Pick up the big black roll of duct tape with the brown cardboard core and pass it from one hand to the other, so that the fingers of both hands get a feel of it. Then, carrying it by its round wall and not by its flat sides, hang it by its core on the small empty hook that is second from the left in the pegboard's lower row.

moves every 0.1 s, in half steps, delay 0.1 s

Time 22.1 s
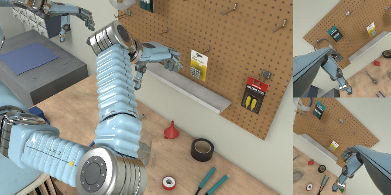C541 R505625417500600500570500571108t516523626i525655627m507655627r489656622l472656603e484606319 L434634498500600500430500428108t516477626i525345627m507345627r489344622l472344603e341608504

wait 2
Rr500488503l500497502
Rr499453501l502470515
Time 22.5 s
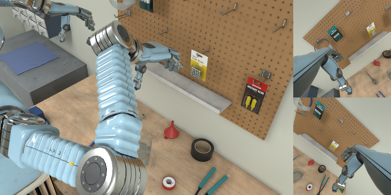C541 R505625417500600500570500571108t516523626i525655627m507655627r489655623l472656603e484606319 L434634498500600500430500428108t516477626i525345627m507345627r489344622l472344603e341608504

Ri501500500r500421477l507429508
Rr501426450l509414472
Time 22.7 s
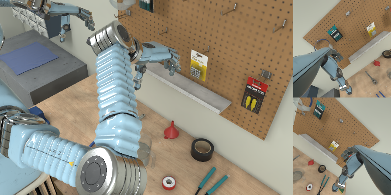C541 R505625417500600500570500571108t516523626i525655627m507655627r488622625l473636615e484606319 L434634498500600500430500428108t516477626i525345627m507345627r489344622l472344603e341608504

Rr501459453l504442448
Rr501488478l502479459
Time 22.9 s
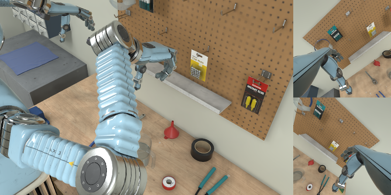C541 R505625417500600500570500571108t516523626i526655627m507655627r489568588l479569597e484606319 L434634498500600500430500428108t516477626i525345627m507345627r489344622l472344603e341608504

Rr501499497l500498480
Rr501499497l501499493
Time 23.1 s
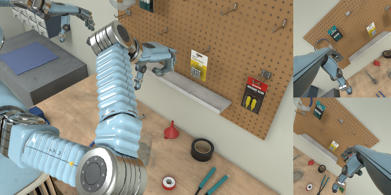C541 R505625417500600500570500571108t516523627i526655627m507655627r489564576l478561569e484606319 L434634498500600500430500428108t516477626i525345627m507345627r489344622l472344603e341608504

Rr501500496l501500495
Rr500499497
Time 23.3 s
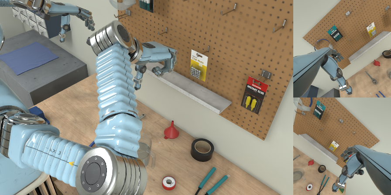C541 R505625417500600500570500571108t516523626i526655627m507655627r490563575l479561565e484606319 L434634498500600500430500428108t516477626i525345627m507345627r489344622l472344603e341608504

Rr500500498l501500499
Rr500500498 Lr500512503l500503502
Lr499547501l502530515
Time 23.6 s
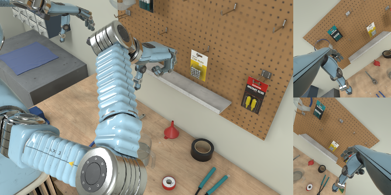C541 R505625417500600500570500571108t516523626i526655627m507655627r490563573l479561563e484606319 L434634498500600500430500428108t516477626i525345627m507345627r489344622l472344603e341608504

Li501500500r500579477l507571508
Lr501574450l509586472
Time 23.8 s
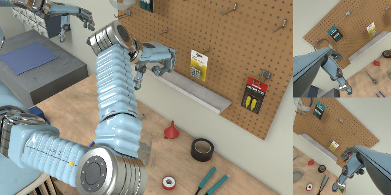C541 R505625417500600500570500571108t516523626i526655627m507655627r491563572l479561563e484606319 L434634498500600500430500428108t516477626i525345627m507345627r488363626l472353609e341608504

Lr501541453l504558448
Lr501512474l502521455
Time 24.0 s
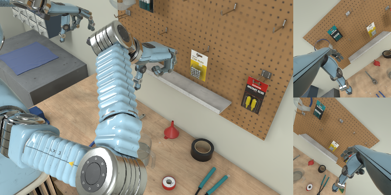C541 R505625417500600500570500571108t516523626i526655627m507655627r491563572l479561563e484606319 L434634498500600500430500428108t516477626i526345627m507345627r489425600l478418610e341608504

Lr501502493l500503480
L500500500t500501500r501501497l501501494
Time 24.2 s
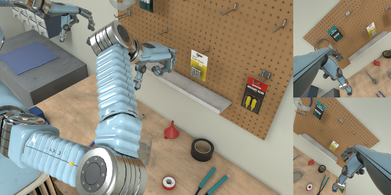C541 R505625417500600500570500571108t516523626i526655627m507655627r491563572l479561563e484606319 L434634498500600500430500428108t516478627i526345627m507345627r489436575l478439570e341608504

Lt500500499l502500497
Ll501500498
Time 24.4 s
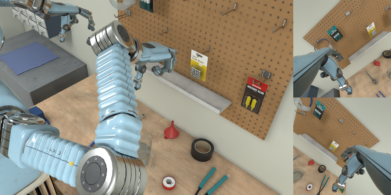C541 R505625417500600500570500571108t516523626i526655627m507655627r491563572l479561563e484606319 L434634498500600500430500428108t516477627i526345627m507345627r490437573l479440565e341608504

R498502499 L498502499t500502499
R498508499e502512501 L498508499t500501500l501500499e502514501
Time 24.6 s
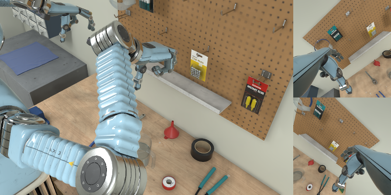C541 R505625417500600500570500571108t516523626i526655627m507655627r491563572l479561563e484606319 L434634498500600500430500428108t516476626i526345627m507345627r490437572l479440564e341608504

R500518500e505524503 L500518500e505526503
R500528500e505532503 L500528500e505534503
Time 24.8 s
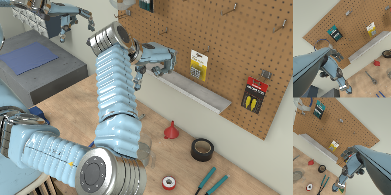C541 R505626417500600500570500571108t516523626i526655627m507655627r491563572l479561563e484607319 L434635498500600500430500428108t516477626i526345627m507345627r490437572l479440563e341609504

R500534500e500534500 L500534500e503540502
R500542500e498540499 L500542500e503546502
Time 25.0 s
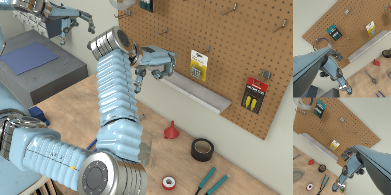C541 R505629417500600500570500571108t516523626i526655627m507655627r491563572l479561563e485610319 L434638498500600500430500428108t516477626i526345627m507345627r490437572l479440563e341613504

R498548499e498542496 L500548500e502550504
R498544499e498538496 L500544500e501546503
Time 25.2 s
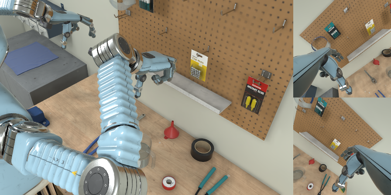C541 R505634417500600500570500571108t516523626i526655627m507655627r491563572l479561563e484614319 L434643498500600500430500428108t516477626i526345627m507345627r490437572l479440563e342618504

R500542500e498536499 L500542500e502542501
R500538500e502540501 L498538499e502540501
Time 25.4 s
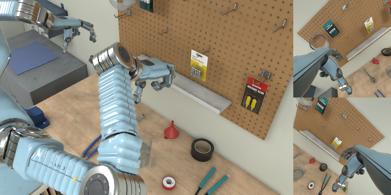C541 R505639417500600500570500571108t516523626i526655627m507655627r491563572l479561563e484619318 L434648498500600500430500428108t516477626i526345627m507345627r490437572l479440563e342624505

R500536500e502540501 L498538499e502540501
R500536500e502540501 L500536500e502540501
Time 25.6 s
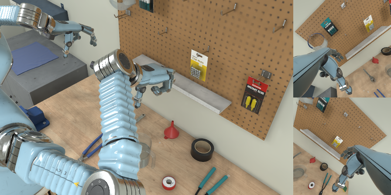C541 R505643417500600500570500571108t516523626i526655627m507655627r491563572l479561563e484623318 L434653498500600500430500428108t516477626i526345627m507345627r490437572l479440563e342628505

R500538500e500540500 L500538500e503542502
R500538500e502540501 L500538500e503542502
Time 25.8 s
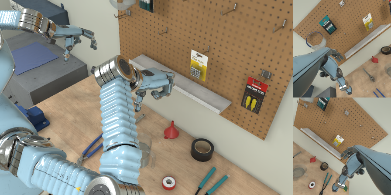C541 R505647417500600500570500571108t516523626i526655627m507655627r491563572l479561563e484627318 L434657498500600500430500428108t516477626i526345627m507345627r490437572l479440563e342633505

R500536500e500540500 L500536500e502540501
R498540499e500542500 L498540499e502542501
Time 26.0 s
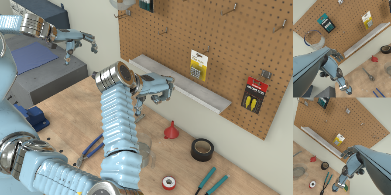C541 R505652417500600500570500571108t516523626i526655627m507655627r491563572l479561563e484632318 L434661498500600500430500428108t516477626i526345627m507345627r490437572l479440563e342637505

R499544497e498542499 L498544499e502544501
R500542500e500542500 L500540500e503542502
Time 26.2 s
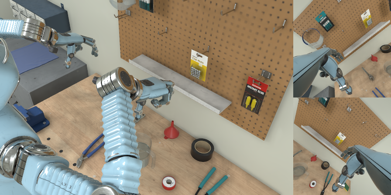C541 R505656417500600500570500571108t516523626i526655627m507655627r491563572l479561563e484636318 L434666498500600500430500428108t516477626i526345627m507345627r490437572l479440563e342642505

R500540500e500540500 L500540500e503542502
R500538500e500538500 L500538500e502542501
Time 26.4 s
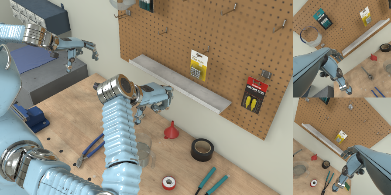C541 R505661417500600500570500571108t516523626i526655627m507655627r491563572l479561563e484641318 L434670498500600500430500428108t516477626i526345627m507345627r490437572l479440563e343647505

R500540500e498538499 L500540500e502542501
R500540500e500540500 L500542500e503544502
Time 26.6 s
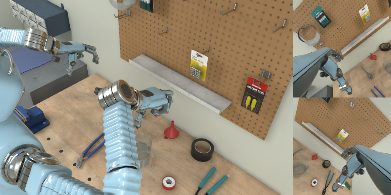C541 R505665417500600500570500571108t516523626i526655627m507655627r491563572l479561563e484645318 L434675498500600500430500429108t516477626i526345627m507345627r490437572l479440563e343652506

R498540499e498538499 L498540499e502544504
R500538500e497532498 L500538500e501540503
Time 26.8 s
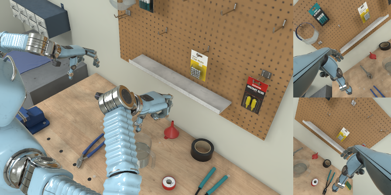C541 R505670417500600500570500571108t516523626i526655627m507655627r491563572l479561563e484650318 L434680498500600500430500429108t516477626i526345627m507345627r490437572l479440563e343656506

R500538500e495530497 L500538500e502538501
R498538499e493530496 L500538500e502540501
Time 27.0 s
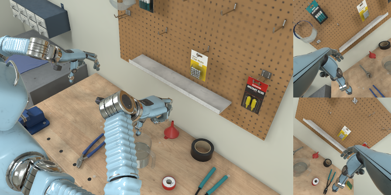C541 R505674417500600500570500571108t516523626i526655627m507655627r491563572l479561563e484653318 L434684498500600500430500429108t516477626i526345627m507345627r490437572l479440563e343661506

R498538499e492532498 L497538501e502542504
R500538500e489528496 L498540499e502544504
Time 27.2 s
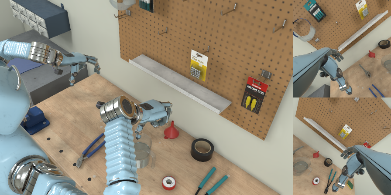C541 R505679417500600500570500571108t516523626i526655627m507655627r491563572l479561563e483657318 L434688498500600500430500429108t516477626i526345627m507345627r490437572l479440563e344665506

R500540500e485524494 L500540500e504544505
R498536499e488526498 L500534500e505542503
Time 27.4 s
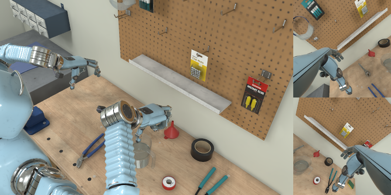C541 R505683417500600500570500571108t516523626i526655627m507655627r491563572l479561563e482660317 L434693498500600500430500428108t516477626i526345627m507345627r490437572l479440563e344670507

R498528499e497534501 L500528500e505538503
R500518500e496522500 L498520499e505526503
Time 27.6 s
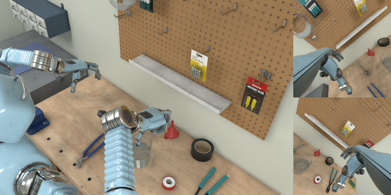C541 R505687417500600500570500571108t516523626i526655627m507655627r491563572l479561563e480663317 L434697498500600500430500429108t516477626i526345627m507345627r490437572l479440563e344675507

R500508500e492504498 Le503514502
Re495496497
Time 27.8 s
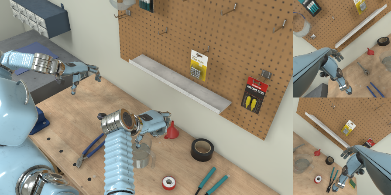C541 R505689417500600500570500572108t516523626i526655627m507655627r491563572l479561563e480666317 L434699498500600500430500428108t516477626i526345627m507345627r490437572l479440563e345678507

hold
R500502500
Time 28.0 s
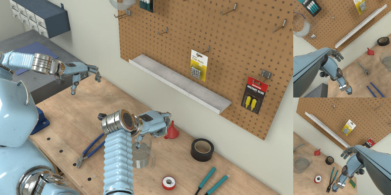C541 R505689417500600500570500571108t516523626i526655627m507655627r491563572l479561563e479665317 L434699498500600500430500428108t516477626i526345627m507345627r490437572l479440563e345679507

hold
L500502500
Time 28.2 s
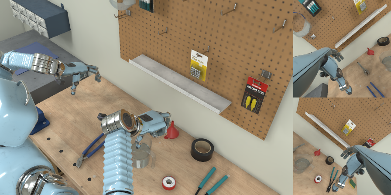C541 R505690417500600500570500571108t516523626i526655627m507655627r491563572l479561563e479665317 L434699498500600500430500428108t516477626i526345627m507345627r490437572l479440563e345679507

R502506504t500508501i500488500m500488500e517516507 L499504497495498501500t500492501i500512500m500512500
R510516510t500510502e537536516 L497510494487494502500t500490502
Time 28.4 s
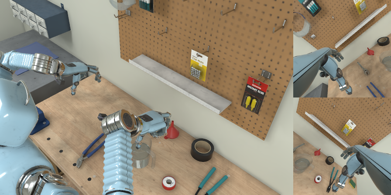C541 R505690417500600500570500571108t516523626i526655627m507655627r491563572l479561563e479665316 L434699498500600500430500428108t516477626i526345627m507345627r490437572l479440563e345679507

R520528521501502498500t500511500i500488500m500488500e547546527 L496518491478488506500t500489500i500512500m500512500
R527538529t500511500i500488500m500488500e550552533 L495524485469482510500t500489500i500512500m500512500
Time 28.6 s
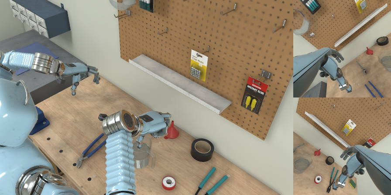C541 R506691418500600500570500571100t516529627i526645627m506645627r491563572l479561563e483668318 L433700497499600495432496427100t516471627i526355627m506354627r490437572l479440563e345679508

R535550536501504498500t500511500i500488500m500488500 L492528477461476512500t500489500i500512500m500512500
R542562543502504497500t500507500i500488500m500488500 L489534471453472514500t500493500i500512500m500512500e516490500
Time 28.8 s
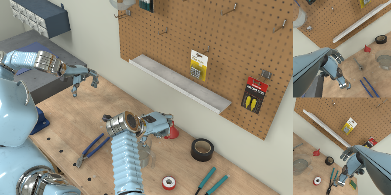C541 R509695421501600500571499571087t516536627i526639627m506639627r491563572l479561563e488674322 L432703495497599483437485424087t516464627i526361627m506361627r490437572l479440563e348679508

R548568548502504497500i500495500m500495500 L489538464448468519500i500505500m500505500e513490501
R551572552504506498500t500504499i500496500m500496500 L488534461447466520500t500496499i500505500m500505500e521500503
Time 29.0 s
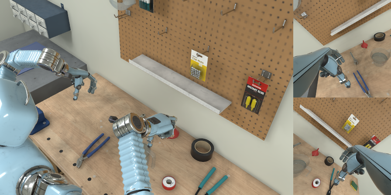C541 R514702426502600501572498570075t516540629i526631627m506631627r491563572l479561563e493680327 L431706490494594466447468422074t516460629i526369627m506369627r490437572l479440563e350678508

R552574555505506496500t500504500 L492532458447468520500t500491500e518498501
R553576553503504495500t500505500i500499500 L493530457448468523500t500498500i500502500r500500499e515500502
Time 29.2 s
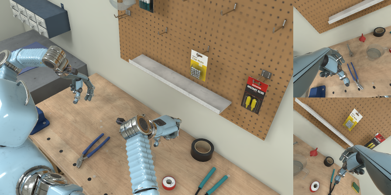C541 R520710432502600502573497568070t516543628i526628627m506629627r491563572l479561563e498687332 L430710485493584446460448424069t516457628i526372627m506371627r490437572l479440563e352678509

R553576553503504495500 L491526456448466526500t500492501i499506500m500506500r500500497l501500497e519508504
R554576554505506496500t500505500 L493524457448466526500t500499500i500501500m500501500r499500500l501500500
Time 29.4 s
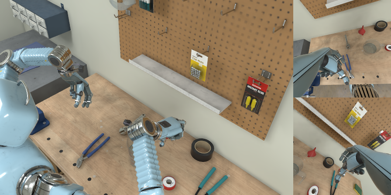C541 R525718438504600503574496567065t516545628i526627627m506627627r491563572l479561563e501694338 L429713479494571430474431432062t516453628i526374627m506374627r490437572l479440563e354678509

R554576554505506496500t500501500i500499500m500499500l501500500 L495520456449466529500t500492500i500504500m500504499r500500498l501500498
R553576553503504495500t500503500i500497500m500497500r500500497l501500498 L496516459450466531500t500498499i500497500m500497500r500500502l501500501
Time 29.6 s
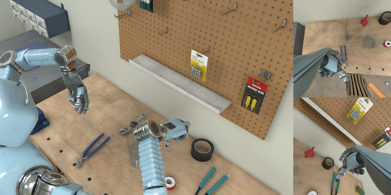C541 R531726444505600504575494566063t516548628i526627627m506627627r491563572l479561563e503701343 L429715474499555417490417445057t516450628i525377627m506377627r490437570l479440561e356680509

R554574551503504495500i499500500m501500500r500500499l501500500 L498512460452468532500
R554574551505506496500t500501500i500501500m500501500 L498508460452470535500i500497500
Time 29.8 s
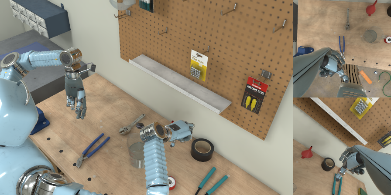C541 R537735450506600504576493564061t516549628i526626627m506626627r491563572l480561562e504707349 L429716469505538408507408462054t516447628i525377627m506377627r491437570l479440561e358683510

R553576553505506496500m500502500 L498504462453470538500
R554576554505506496500 L500500468453472538500
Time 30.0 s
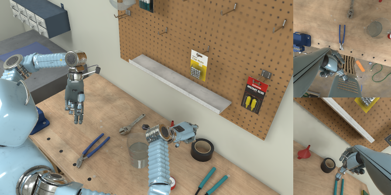C541 R543743456507600505577491563059t516551628i525627627m507626627r491563571l480561562e504712355 L429716464512522403523405481056t516447628i525374627m506374627r491437572l480440562e360686510

R554572551503504495500 L502496471455474539500
R548566546503504495500 L504494477455478539500e511524501
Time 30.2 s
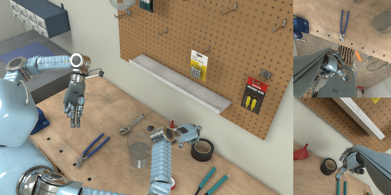C541 R549751462508600506578490561060t516550628i526627627m507627627r491563572l480561562e503717361 L429715460521507403538408501056t516447628i525374627m506374627r491437572l480440562e361689511

R543558538505504496500 L504492481460482535500e509522500
R537548532505504496500 L503492486467484530500
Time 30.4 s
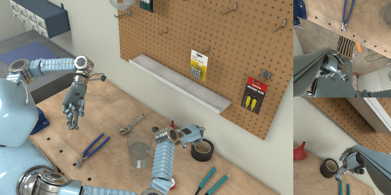C541 R554759468509599506579489560060t516550628i526627627m507627627r491563572l480561562e502721368 L430713457530494405551416521056t516447628i525374627m506374627r491437572l480440563e362692511

R527536525 L503494490475488523500
R519526515502502497500 L501496494481494517500
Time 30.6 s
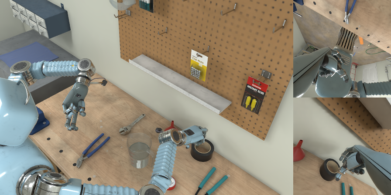C541 R559764472510599507580488559060t516550628i526627627m507627627r491563572l480561562e501723373 L431712456537486408558427535056t516447628i525374627m506374627r491437572l480440563e363694511

R514514508 L500496496488496509500
R508506502501502498500
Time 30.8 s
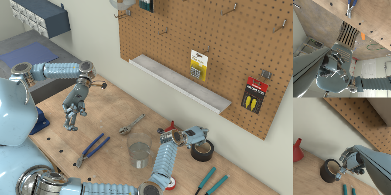C541 R560767474511599508580487559060t516550628i526627627m507627627r491563572l480561562e500725376 L432711456541482410562434542056t516447628i525374627m506374627r491437572l480440562e363696511

L498500499
hold
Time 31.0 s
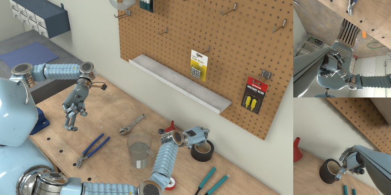C541 R562768475511599508580486558060t516550628i526627627m507627627r491563572l480561562e500725377 L432711455542481411563436544056t516447628i525374627m506374627r491437572l480440562e363697511

hold
R503510502497500505500t500505500i500495500m500495500 L500500500
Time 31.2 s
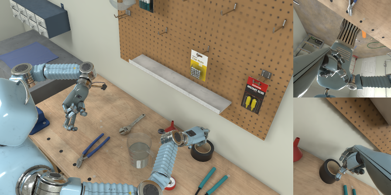C541 R562768475511599508580486558060t516550628i526627627m507627627r491563572l480561562e500725377 L432711455542481411563435544056t516447628i525374627m506374627r491437572l480440562e363697511

R507524504495500509500
R510544506493500512500t500505500i500495500m500495500e494508531
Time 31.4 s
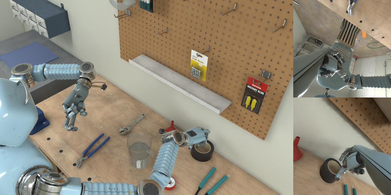C541 R562770475509599507580489558056t516553628i526624627m507625627r491563572l480561562e500725378 L432711455542481411563435543056t516447628i525374627m506374627r491437572l480440563e363697511

R510560506490500513500t500505500i500495500m500495500
R506564506492500509500i500495500m500495500
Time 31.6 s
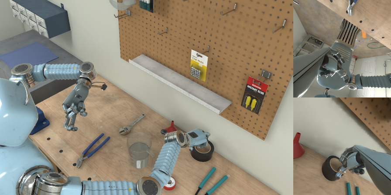C541 R563776475504600503581495559050t516555628i526622627m507622627r491563572l480561562e499725381 L432711455542481411563435543056t516447628i525374627m506374627r491437572l480440562e363697511

R503560502497502505500t500504499i500495500m500495500
R502548501499502502500t500503499i500495500m500495500
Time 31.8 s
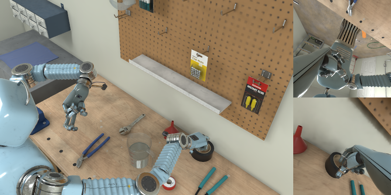C541 R564783476500600501581499559044t517558628i526618627m507619627r491563572l480561562e498727386 L432711455542481411563435543056t516447628i525374627m506374627r491437572l480440563e363697511

R500534500t500504499i500495500m500495500
R500518500500500500500t500505499i500495500m500495500
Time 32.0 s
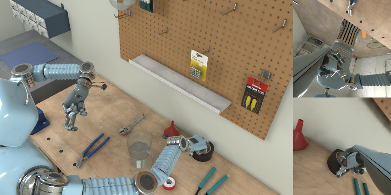C541 R564788476500600500581500558038t517561627i526615627m507615627r491563572l480561562e496728389 L432711455542481411563435543056t516447628i525374627m506374627r491437572l480440562e363697511

Rt499505499i500495500m500495500
Rt499505499i500495500m500495500
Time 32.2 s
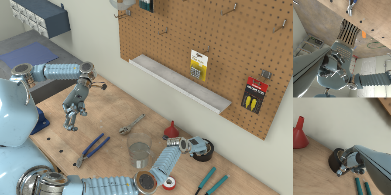C541 R564789476500600500581500558031t517565627i526612627m507612627r491563572l480561562e496729389 L432711455542481411563435543056t516447628i525374627m506374627r491437572l480440562e363697511

Rt499505502i500495500m500495500
Rt500505500i500495500m500495500
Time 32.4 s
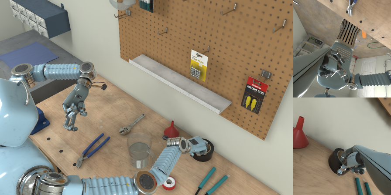C541 R564789476500600500581500558025t516568626i526609627m507609627r491563572l480561562e496729389 L432711455542481411563435543056t516447628i525374627m506374627r491437572l480440562e363697511

Rt500505499i500495500m500495500
Ri500499500m500495500
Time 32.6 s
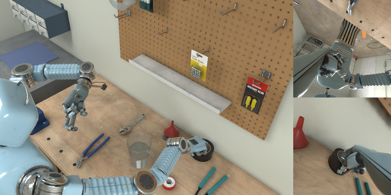C541 R564789476500600500581500558019t516571627i526606627m507606627r491563572l480561562e496729389 L432711455542481411563435543056t516447628i525374627m506374627r491437572l480440562e363697511

Rt500502501m500500499
Rt501506500i499495499m500496499r500500498l500500499
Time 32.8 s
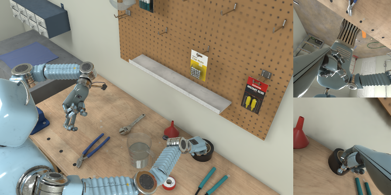C541 R564789476500600500581500558017t516572627i526606628m507605628r491563572l480561562e496729389 L432711455542481411563435543056t516447628i525374627m506374627r491437572l480440562e363697511

Rt501513497i498490498m500491497r500499496l500500497
Rt502518494i498487497m499487496l501500496
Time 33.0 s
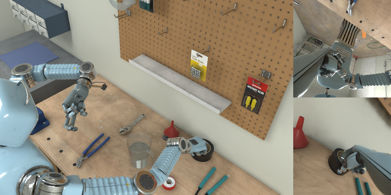C541 R564789476500600500581500558015t516574628i526605627m507605627r491563571l479561562e496729389 L432711455542481411563435543056t516447628i525374627m506374627r491437572l480440562e363697511

Rm499489496r500500496l501500496
Rt502518492i499488497m499488496r500500496l501500497
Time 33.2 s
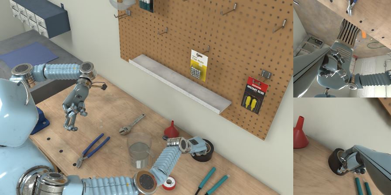C541 R564789476500600500581500558013t516574628i525603627m507604627r491562568l480561559e496729389 L432711455542481411563435543056t516447628i525374627m506374627r491437572l480440562e363697511

Rt502522489i498484496m499483495r499500496l501500497
Rr499500496l500500497
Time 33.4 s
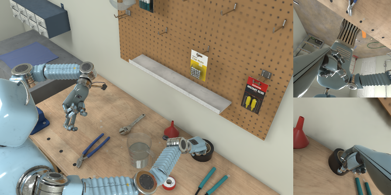C541 R564789476500600500581500558013t516574627i526603627m507604627r491562566l480561557e496729389 L432711455542481411563435543056t516447628i525374627m506374627r491437572l480440562e363697511

Rr499500496l500500497
R497498498 L498498499499500502500
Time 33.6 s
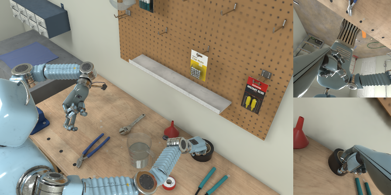C541 R564789476500600501581500558012t515573627i525602627m506602627r491562563l479561555e496729389 L432711455542481411563435543056t516447628i525374627m506374627r491437572l480440562e363697511

R489486499t503523490m500485495r500501497l500501497 L501496498494498506500
R480468498 L502494497490498513500
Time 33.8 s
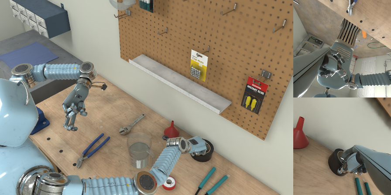C541 R563789476500600501581500558012t515573627i525601627m506602627r491562562l479561554e496729389 L432711455542481411563436544056t516447628i525374627m506374627r491437572l480440562e363697511

R467448497501500503500 L504492498482496520500
R455432498504498505500r499502498l501500499 L505490499475492523500
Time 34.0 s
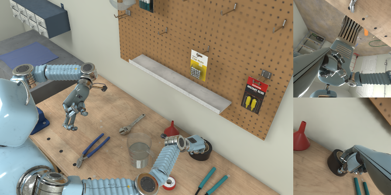C541 R561785476500600500581500558012t515574627i526602628m507603628r491562560l478562552e497729386 L432710455544479413566442548056t516447628i525374627m506374627r491437572l480440562e363698511

R445414499505498507500e516482461 L505488499471490527500
R436404498507496511500 L509486500465490533500
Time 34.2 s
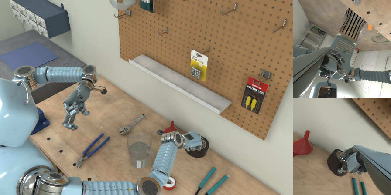C541 R555777475498600502581500558012t515574626i526602628m508603628r491563559l478562551e499727382 L433709455550475417570454555056t516447628i525374627m506374627r491437572l480440562e364700511

R430400497511496518500 L510486506461490535500e501522498
R429400496515496522500 L513486510459490539500
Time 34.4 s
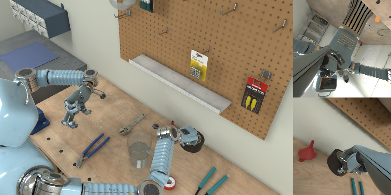C541 R548767475493600506580502559012t515574626i526602628m508603628r490564559l478562551e500725377 L435707456556471423572472563056t516447628i525374627m506374627r491437572l480440562e364703511

R427400495518494524500 L515486513458490541500
R427402495519492527500 L518486517458492538500
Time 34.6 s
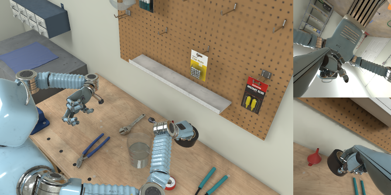C541 R539756475485598512579505561012t515574626i526602628m508603628r490564558l478562551e502721373 L437705458564469430572494569056t516447628i525374627m506374627r491437572l480440562e364705510

R426404497521492532500 L518486522456494537500
R426406497525492537500 L519488527457494540500
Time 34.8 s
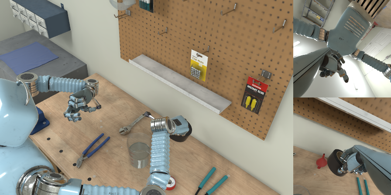C541 R531746475474595518577509563012t515574626i526602628m508603628r490564558l478562551e503719370 L439704460570468437570516570056t516447628i525374627m506374627r491437572l480440562e364709510

R427408495528492536500e500496475 L521488532457496540500
R427410495528492536500 L521488535456496537500
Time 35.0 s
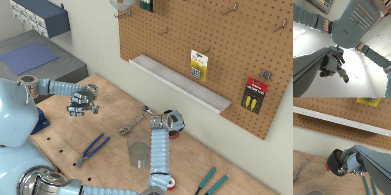C541 R522736475461588526574513566012t515574626i526602628m508602628r490564558l478562551e504716367 L442702464577469443564538567056t516447628i525374627m506374627r491437572l480440562e363712509

R430414497527490538500 L525492537456498537500
R435418497527490538500 L525494542455500539500e490516497
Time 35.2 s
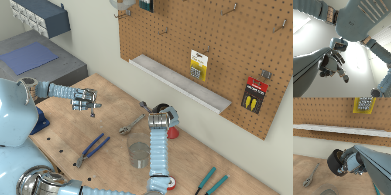C541 R514726475449579533570516570012t515574626i526602628m508602628r490564558l478562551e504717364 L445701468581472449557557559056t516447628i525374627m506374627r491437572l480440562e362715509

R436418498528492536500 L526494547455500539500e488510498
R438420499528492536500 L525494549456500537500e485510498
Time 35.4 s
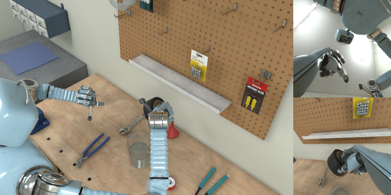C541 R506717475437568538565519573012t515574626i526602628m508602628r490564558l478562551e503717363 L448701473585476453547575547056t516447628i525374627m506374627r491437572l480440562e361717508

R438422499528492539500t504522491r500501499l500500499 L526496552454502536500
R442424501528492539500 L528498555455502534500
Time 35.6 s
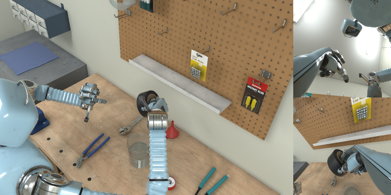C541 R499708475428554543561520577012t515574626i526602628m508602628r490564558l478562551e503718362 L451701479588481456536587533056t516447628i525374627m506374627r491437572l480440562e359718508

R446428502528492536500 L527500554459502532500
R449434501527492534500 L524500551463502529500
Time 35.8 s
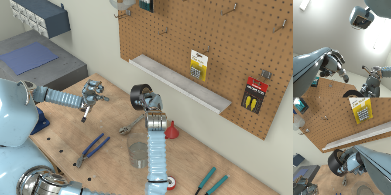C541 R492700475420539546556520581012t516574627i526602628m508602628r490564558l478562551e503721363 L454701486589485458524596517056t516447628i525374627m506374627r491437572l480440562e358719508

R458444501523492529500 L520502541467502525500
R465454501518494524500 L517502535472502521500
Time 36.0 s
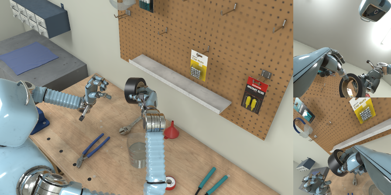C541 R487692475415524546551519584012t516574627i526602628m508602628r490564558l478562551e502723364 L457701491590489458514599503056t516447628i525374627m506374627r491437572l480440562e356719508

R475466500513496517500 L513500526480500514500
R482478499510498510500 L507500516488500509500e496490502
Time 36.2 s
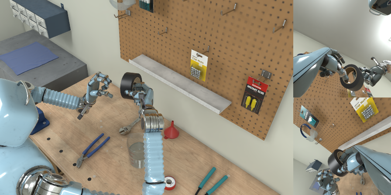C541 R483687475412514546548518586012t516574627i526602628m508602628r490564558l478562551e501725365 L459702495590491458507600493056t516447628i525374627m506374627r491437572l480440562e355719508

R491488500506498506500 L503500506493500505500
hold
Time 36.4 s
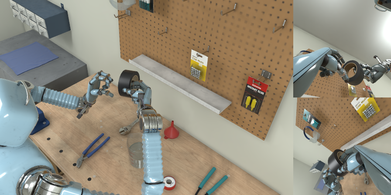C541 R481685475412510545547517587012t516574627i526602628m507602628r490564558l478562551e501726366 L460702496590492458504599489056t516447628i525374627m506374627r491437572l480440562e355718508

hold
hold
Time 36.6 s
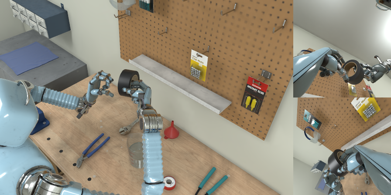C541 R482685475411510545546517587012t516574627i526602628m507602627r490564558l478562551e500727366 L460702496591492458503599488056t516447628i525374627m506374627r491437572l480440562e355718508

hold
hold
L498498499
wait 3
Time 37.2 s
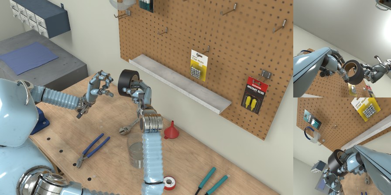C541 R482685475411510545546517587012t516574627i526602628m507602627r490564558l478562551e500727366 L460702496591492459504599488056t516447628i525374627m506374627r491437572l480440562e355718508

L512498491500498500500t500495500i500505500m500505500
L528498484500496500500
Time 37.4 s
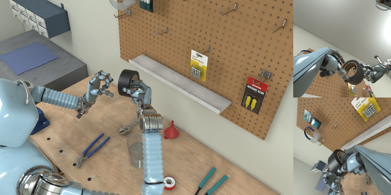C541 R482685475411510545546517587012t516574627i526602628m507602627r490564558l478562551e500727366 L460702496591492459504599488056t516447628i525374627m506374627r491437572l480440562e355718508

L543498476500496500500t500495500i500505500m500505500
L554496473501494498500t500496499i500505500m500505500
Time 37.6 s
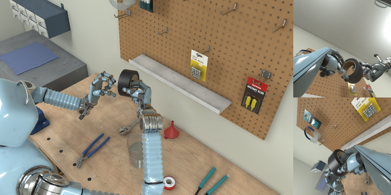C541 R481685475411510545546517587012t516574627i526602628m507602627r490564558l478562551e500727366 L464702494591492460504599488048t516443628i525379627m506378627r491437572l480440562e357719508

L558496471t500496499i500505500m500505500
L554496473500498500500t500496499i500505500m500505500
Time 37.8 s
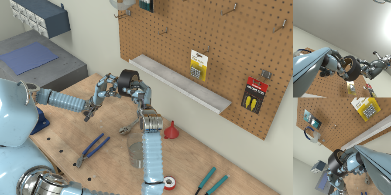C541 R482685475411510545546517587012t516574627i526602628m507602627r490564558l478562551e500727366 L471701491592491462505599489043t516441627i525381627m506381627r491437572l480440562e362721507

L543496481t500495499i500505500m501505500
L530496487t500495499i500505500m501505500e528500495
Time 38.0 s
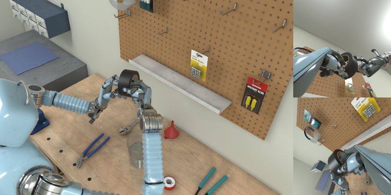C541 R482685475411510545546517587012t516574627i526602628m507602627r490564558l478562551e500727366 L477701489592491462505599489036t517437627i525384627m506384627r491437572l480440562e367723506

L514496492500498500500t500495500i500505500m500505500e514496499
Lt499495501i500505500m500505500
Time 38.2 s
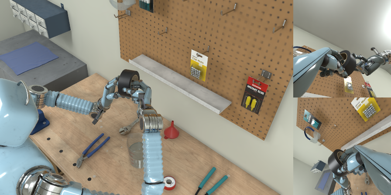C541 R482685475411510545546517587012t516574627i526602628m507602627r490564558l478562551e500727366 L479700488592491462505599489029t517433626i525388627m507387627r491437572l480440562e371723505

L498500499t499497502i500505500m500505500
Lt500502500i500505500m500505500
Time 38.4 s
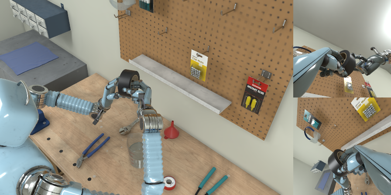C541 R482685475411510545546517587012t516574627i526602628m507602627r490564558l478562551e500727366 L480700487592491463505599489023t516430627i525391627m507390627r491437572l480440562e371723505

Li500505500m500505500
Li500505500m500501500
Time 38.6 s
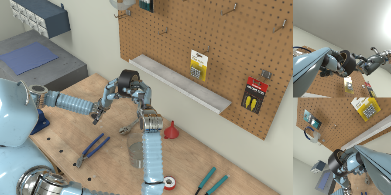C541 R482685475411510545546517587012t516574627i526602628m507601627r490564558l478562551e500727366 L479700487592491463505599489022t516432628i525394628m507393627r491437572l480440562e371723505

Lt500490499i500503499m500503499r500500498l500500499
Lt501481497i499507498m499507497r500500496l501500497
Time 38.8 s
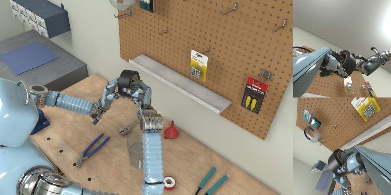C541 R482685475411510545546517587012t517574627i526602628m507601627r490564558l478562551e500727366 L479700487592491463505599489023t516434627i526395628m507394628r491437572l480440562e371723505

Lt501476494i498511497m499512496l501500496
Li498512497m499512496r500500496l501500496
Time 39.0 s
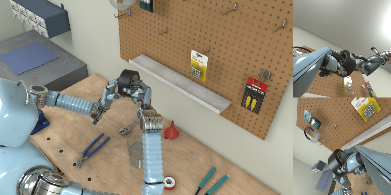C541 R482685475411510545546517587012t517574627i526602628m507601627r490564558l478562551e500727366 L479700487592491463505599489015t516426627i526395627m507394627r491437569l479440560e371723505

Lt501482493i498513497m499513496r500500496l501500496
Lr499500496
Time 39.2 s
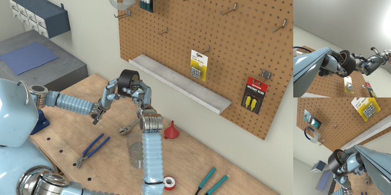C541 R482685476411510545546517587012t517574627i526602628m507602627r490564558l478562551e500727366 L479700487592491463505599489014t516426628i525395627m507394627r491438567l479439558e371723505

Lr499500496l501500497
Lr499500496l500500497
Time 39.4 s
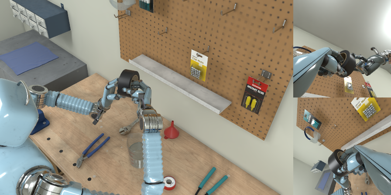C541 R482685476411510545546517587012t517574627i526602628m507602628r490564558l478562551e500727366 L479700487592491463505599489014t516426627i525396627m506395627r491438564l479439556e371723505

Rt502516493i498488496m499489496
Rt501506498i499496499m499496499 Lr500499497l500499497
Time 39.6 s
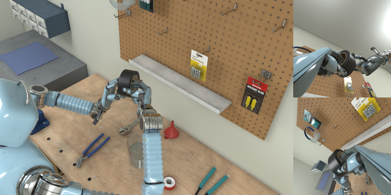C541 R482685476411510545546517587012t517574627i526602628m508602628r490564558l478562551e500727366 L479700487592491463505599489014t516426627i525396627m506395627r491438562l479439554e371723505

R501498498t500499500i500501500m500501500
R502498497t500497500i500503500m500503500
R505498496t500496502i500505500m500505500 Lr499498498l500499498
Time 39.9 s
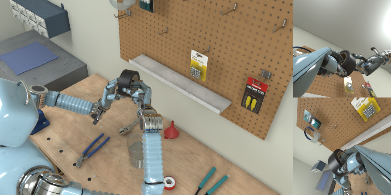C541 R482685476411510545546517587014t516572627i526603628m507602628r490564558l478562551e500727366 L479700487592491463505599489014t516426627i525396627m506395627r491438560l478438552e371723505

R518496489t500488499i501516499m500516499r500501504l501499505
R532498479t500483500i501522499m500522499r500499505l501499504 L497496501
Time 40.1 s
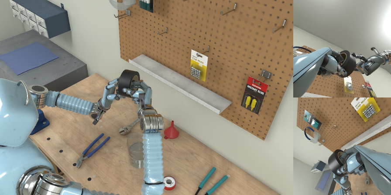C541 R482685475411510545546517587019t516570628i526606628m507605628r490564558l478562551e500727366 L480700487592491463505599489014t516426627i525396627m506395627r491437559l478438552e371723505

R550506464t500489500i500520499m500516500r500499510l502499508 L495482509500498500500
R565512450t499489501i499507500r500500506l501500504e493512468 L494466519502496501500
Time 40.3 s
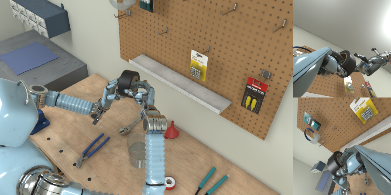C541 R486685473411510545546517587041t516562627i526620628m507618627r491564561l478561554e500727364 L479701488593491463505599489014t515427628i525396627m506395627r490436558l478437551e371723505

R570522438t500494499i499499500r500501505l500501504e489518464 L493452528505488503500
R565532434t500500498r500500503l500500502 L493442533507478504500
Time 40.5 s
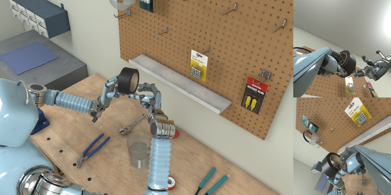C541 R493686468411510545546517587057t516553630i526629627m507625628r491563567l479561558e500728360 L479697490593492464504599489014t515427628i525396627m506395627r490436558l478437551e370721506

R554538434i500498500r500500503l501500502 L494442531509468508500
R539540439l501500502 L499448527513460510500
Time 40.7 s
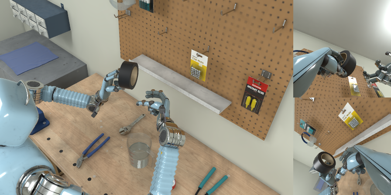C541 R501689461411510545546517587059t516550628i525626627m507625628r491564568l479561560e498730356 L479691494596495472503600492014t515427628i525396627m506395627r490436558l478437551e366717508

R526534455r500500502 L501456519513458510500
R514524471l501500501 L503462515513458510500e479484504
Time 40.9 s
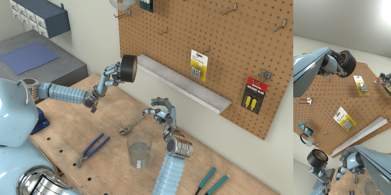C541 R505694454411510545546517587056t516553628i526626627m507625628r491564570l479561561e496733351 L479686498599500486500600497014t515427628i525397627m506395627r490436558l478437551e362715509

R505512487l501499501 L505468512515458511500e489484503
R500504496 L507470508516458509500e496490502
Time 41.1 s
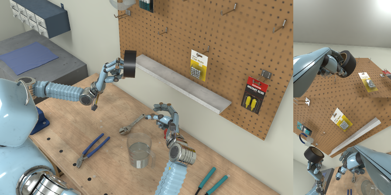C541 R507697450411510545546517587056t516553628i526625627m507625628r491564571l479561562e495734349 L479682500600504503496600502014t515427627i525397627m506395627r490436558l478437551e360713509

L511474509516458509500
L515474511515458511500
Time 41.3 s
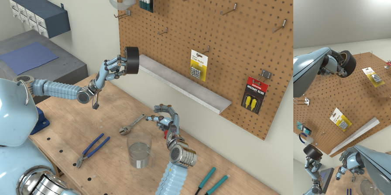C541 R507697450411510545546517587056t516553628i526625627m507625628r491563571l480561562e495734348 L480679502598508519491599506014t515427627i525397627m506395627r490436558l478437551e359712509

L519472515515458511500
L522472522515458511500
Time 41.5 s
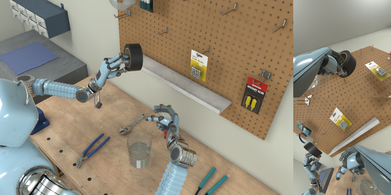C541 R507697450411510545546517587056t516553628i526625627m507625628r491563571l480560563e495734348 L482676504593510535486598510014t515427627i525397627m506395627r490436558l478437551e360711510

L534472533515458511500
L545472542514462508500
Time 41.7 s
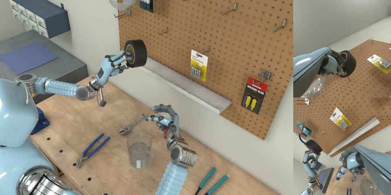C541 R507697450411510545546517587056t516553628i526625627m507625628r491563571l480560563e495734348 L484674508586512550480597512014t515427627i525397627m506395627r490436558l478437551e364709510

L550478549510472506500
L548484548507482504500e550480494
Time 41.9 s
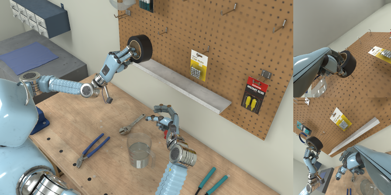C541 R507697450411510545546517587056t516553628i526625627m507625628r491563571l480560563e495734348 L488671513577512562474596514014t515427627i525397627m506395627r490436558l478437551e370707510

L537490540503490502500
L524492527
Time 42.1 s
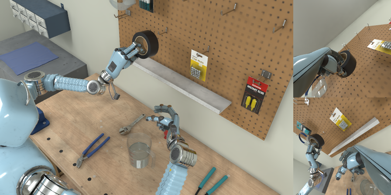C541 R508697450411510545546517587056t516553628i526625627m507625628r491563571l480560563e495734348 L494669519572512568471595514014t515427627i525397627m506395627r490436558l478437551e376705509

L511498513500498500500
L502498504
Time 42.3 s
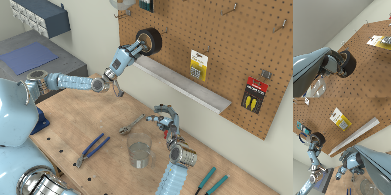C541 R507697450411510545546517587056t516553628i526625627m507625628r491563571l480560563e495734348 L497668522571512569471595514014t515427627i525397627m506395627r490436558l478437551e378704508

hold
hold
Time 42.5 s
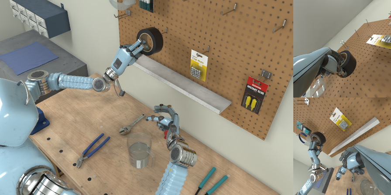C541 R507697450411510545546517587056t516553628i526625627m507625628r491563571l480560563e495734348 L498668522571512570470595514014t515427627i525397627m506395627r490436558l478437551e379704508

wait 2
L506498510
L514498520
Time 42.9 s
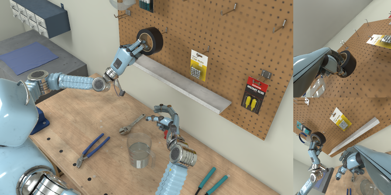C541 R507697450411510545546517587056t516553628i526625627m507625628r491563571l480560563e495734348 L498668522571512570471595514014t515427627i525397627m506395627r490436558l478437551e379704508

L524500527
L529502530
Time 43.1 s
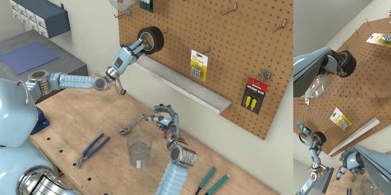C541 R507697450411510545546517587056t516553628i526625627m507625628r491563571l480560563e495734348 L499668525571512570471595514014t515427627i525397627m506395627r490436558l478437551e380704508

L529500535
L530502536t504481492m500512496r500499499
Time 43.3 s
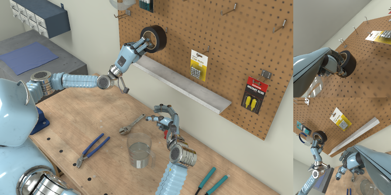C541 R507697450411510545546517587056t516553628i526625627m507625628r491563571l480560563e495734348 L502669528571512570471595514014t515427627i525397627m506395627r490436558l478437551e383704507

L528502532
L525502526
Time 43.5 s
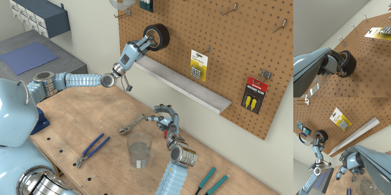C541 R507697450411510545546517587056t516553628i526625627m507625628r491563571l480560563e495734348 L506669533571511570471595514014t515427627i525397627m506395627r490436558l478437551e387704506

L518504517
L511506513
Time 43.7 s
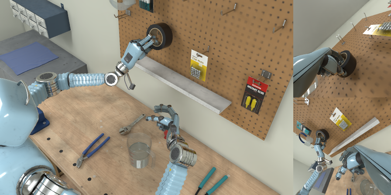C541 R508697450411510545546517587056t516553628i526625627m507625628r491563571l480560563e495734348 L509669536571511570471594514014t516427627i525397627m507395627r490436557l478437550e390704505

L505510507
L502514501
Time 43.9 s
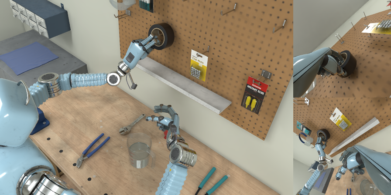C541 R508697450411510545546517587056t516553628i526625627m507625628r491563571l480560563e495734348 L511670537571512570471595514014t516427627i525397627m507395627r490435557l478437550e392704504

L500516500
L498514499
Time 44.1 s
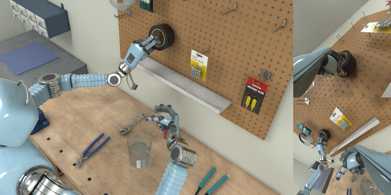C541 R507697450411510545546517587056t516553628i526625627m507625628r491563571l480560563e495734348 L511672537571511570471595514014t516427627i525397627m507395627r490435557l478437550e392705504

L497508501
L499504502
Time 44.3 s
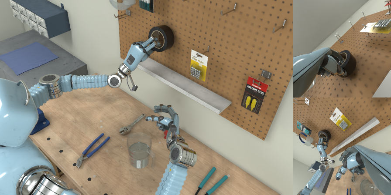C541 R507697450411510545546517587056t516553628i526625627m507625628r491563571l480560563e495734348 L511674537571511570471595514014t516427627i525397627m507395627r490435557l478437550e392706503

L500504500499500502500
hold
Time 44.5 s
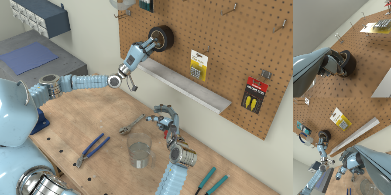C541 R507697450411510545546517587056t516553628i526625627m507625628r491563571l480560563e495734348 L511674537571511570471595514014t516427627i525397627m507395627r490435557l478437550e392706503

hold
L499502502t502486495i499509497m499509497
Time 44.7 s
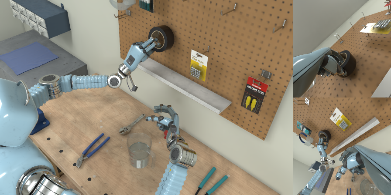C541 R507697450411510545546517587056t516553628i526625627m507625628r491563571l480560563e495734348 L511674537571512570471595514014t516427627i525396627m507395627r490435557l478437550e392706503

Lt501495498i500503499m500503499
L499500502t500501500i500499500m500499500
L497498501t500503500i500497500m500497500
L491498492t500504502i500495500m500495500
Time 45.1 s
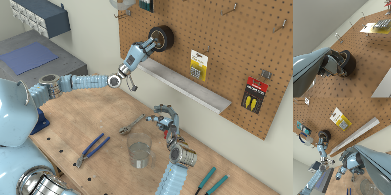C541 R507697450411510545546517587056t516553628i526625627m507625628r491563571l480560563e495734348 L511674537571512570470594514016t516428627i526395627m507394627r490435557l478437550e392706504

L482498483t500514500i500483500m500483500r500501506l501501505e476494509
L470496471t501514499m500485500r500501505l502502507e467498513
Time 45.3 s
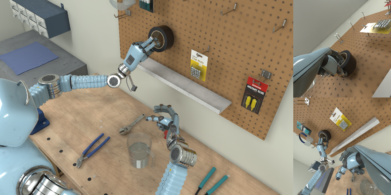C541 R508697450411510545546517587056t516553628i526625627m507625628r491563571l480560563e495734348 L510674537571512570470594514021t516430628i526393627m507392627r490435557l478437550e391706504

L461498464t500510499i500490500m500491500r500501509l502503507e460506514
L451506453t500508500i500498500m500499500r500500505l501501505e453508514
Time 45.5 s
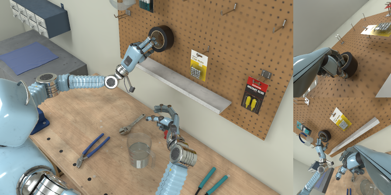C541 R507697450411510545546517587056t516553628i526625627m507625628r491563571l480560563e495734348 L507673534571512570470594514042t516439628i526380627m507379627r491437562l479439555e388706505

L444510445l500499504
L443518442t501497498r500500503l501499503
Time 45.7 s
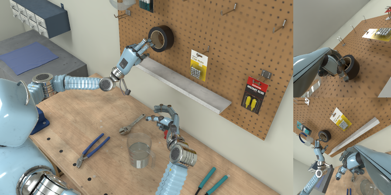C541 R507697450411510545546517587056t516553628i526625627m507625628r491563571l480560563e495734348 L502674529571512570470594514051t516446629i526378627m507378627r491437566l479440559e382707507

L447524444r500500503
L453526453l501500502
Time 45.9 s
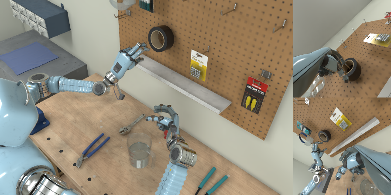C541 R507697450411510545546517587056t516553628i526625627m507625628r491563571l480560563e495734348 L495676522571512570470594514051t516446628i526378627m507378627r491437567l479439561e377709508

L464524463t500499500r500500503
L474520473
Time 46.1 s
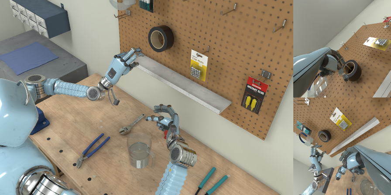C541 R507697450411510545546517587056t516553628i526625627m507625628r491563571l480560563e495734348 L490679517571512570470594514048t516443628i526378627m507378627r491437569l479439562e372711509

L483516481
L492508491
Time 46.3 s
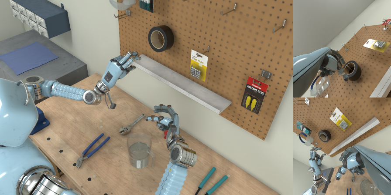C541 R507697450411510545546517587056t516553628i526625627m507625628r491563571l480560563e495734348 L487681514571512570470594514048t516443628i526378627m507378627r491437571l479439563e370712509

L498504496
hold
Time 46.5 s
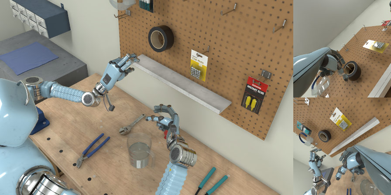C541 R507697450411510545546517587056t516553628i526625627m507625628r491563571l480560563e495734348 L486682513571512570470594514048t516443628i526378627m507378627r491437571l479439563e369713509

hold
hold
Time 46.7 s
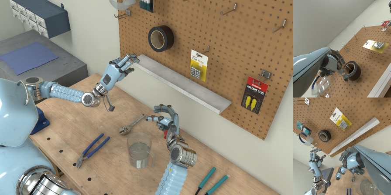C541 R507697450411510545546517587056t516553628i526625627m507625628r491563571l480560563e495734348 L486682512571512570470594514048t516443628i526378627m507378627r491437571l479439563e369713509

hold
hold
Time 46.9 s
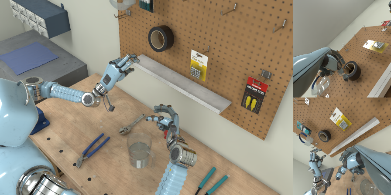C541 R507697450411510545546517587056t516553628i526625627m507625628r491563571l480560563e495734348 L486682512571512570470594514048t516443628i526378627m507378627r491437571l479439563e369713509

hold
hold
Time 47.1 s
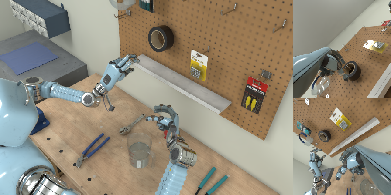C541 R507697450411510545546517587056t516553628i526625627m507625628r491563571l480560563e495734348 L486682512571512570470594514048t516443628i526378627m507378627r491437571l479439563e369713509

hold
hold
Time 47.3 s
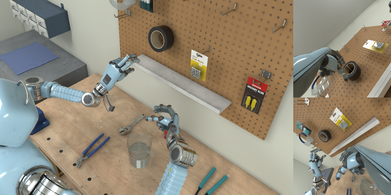C541 R507697450411510545546517587056t516553628i526625627m507625628r491563571l480560563e495734348 L486682512571512570470594514048t516443628i526378627m507378627r491437571l479439563e369713509

done
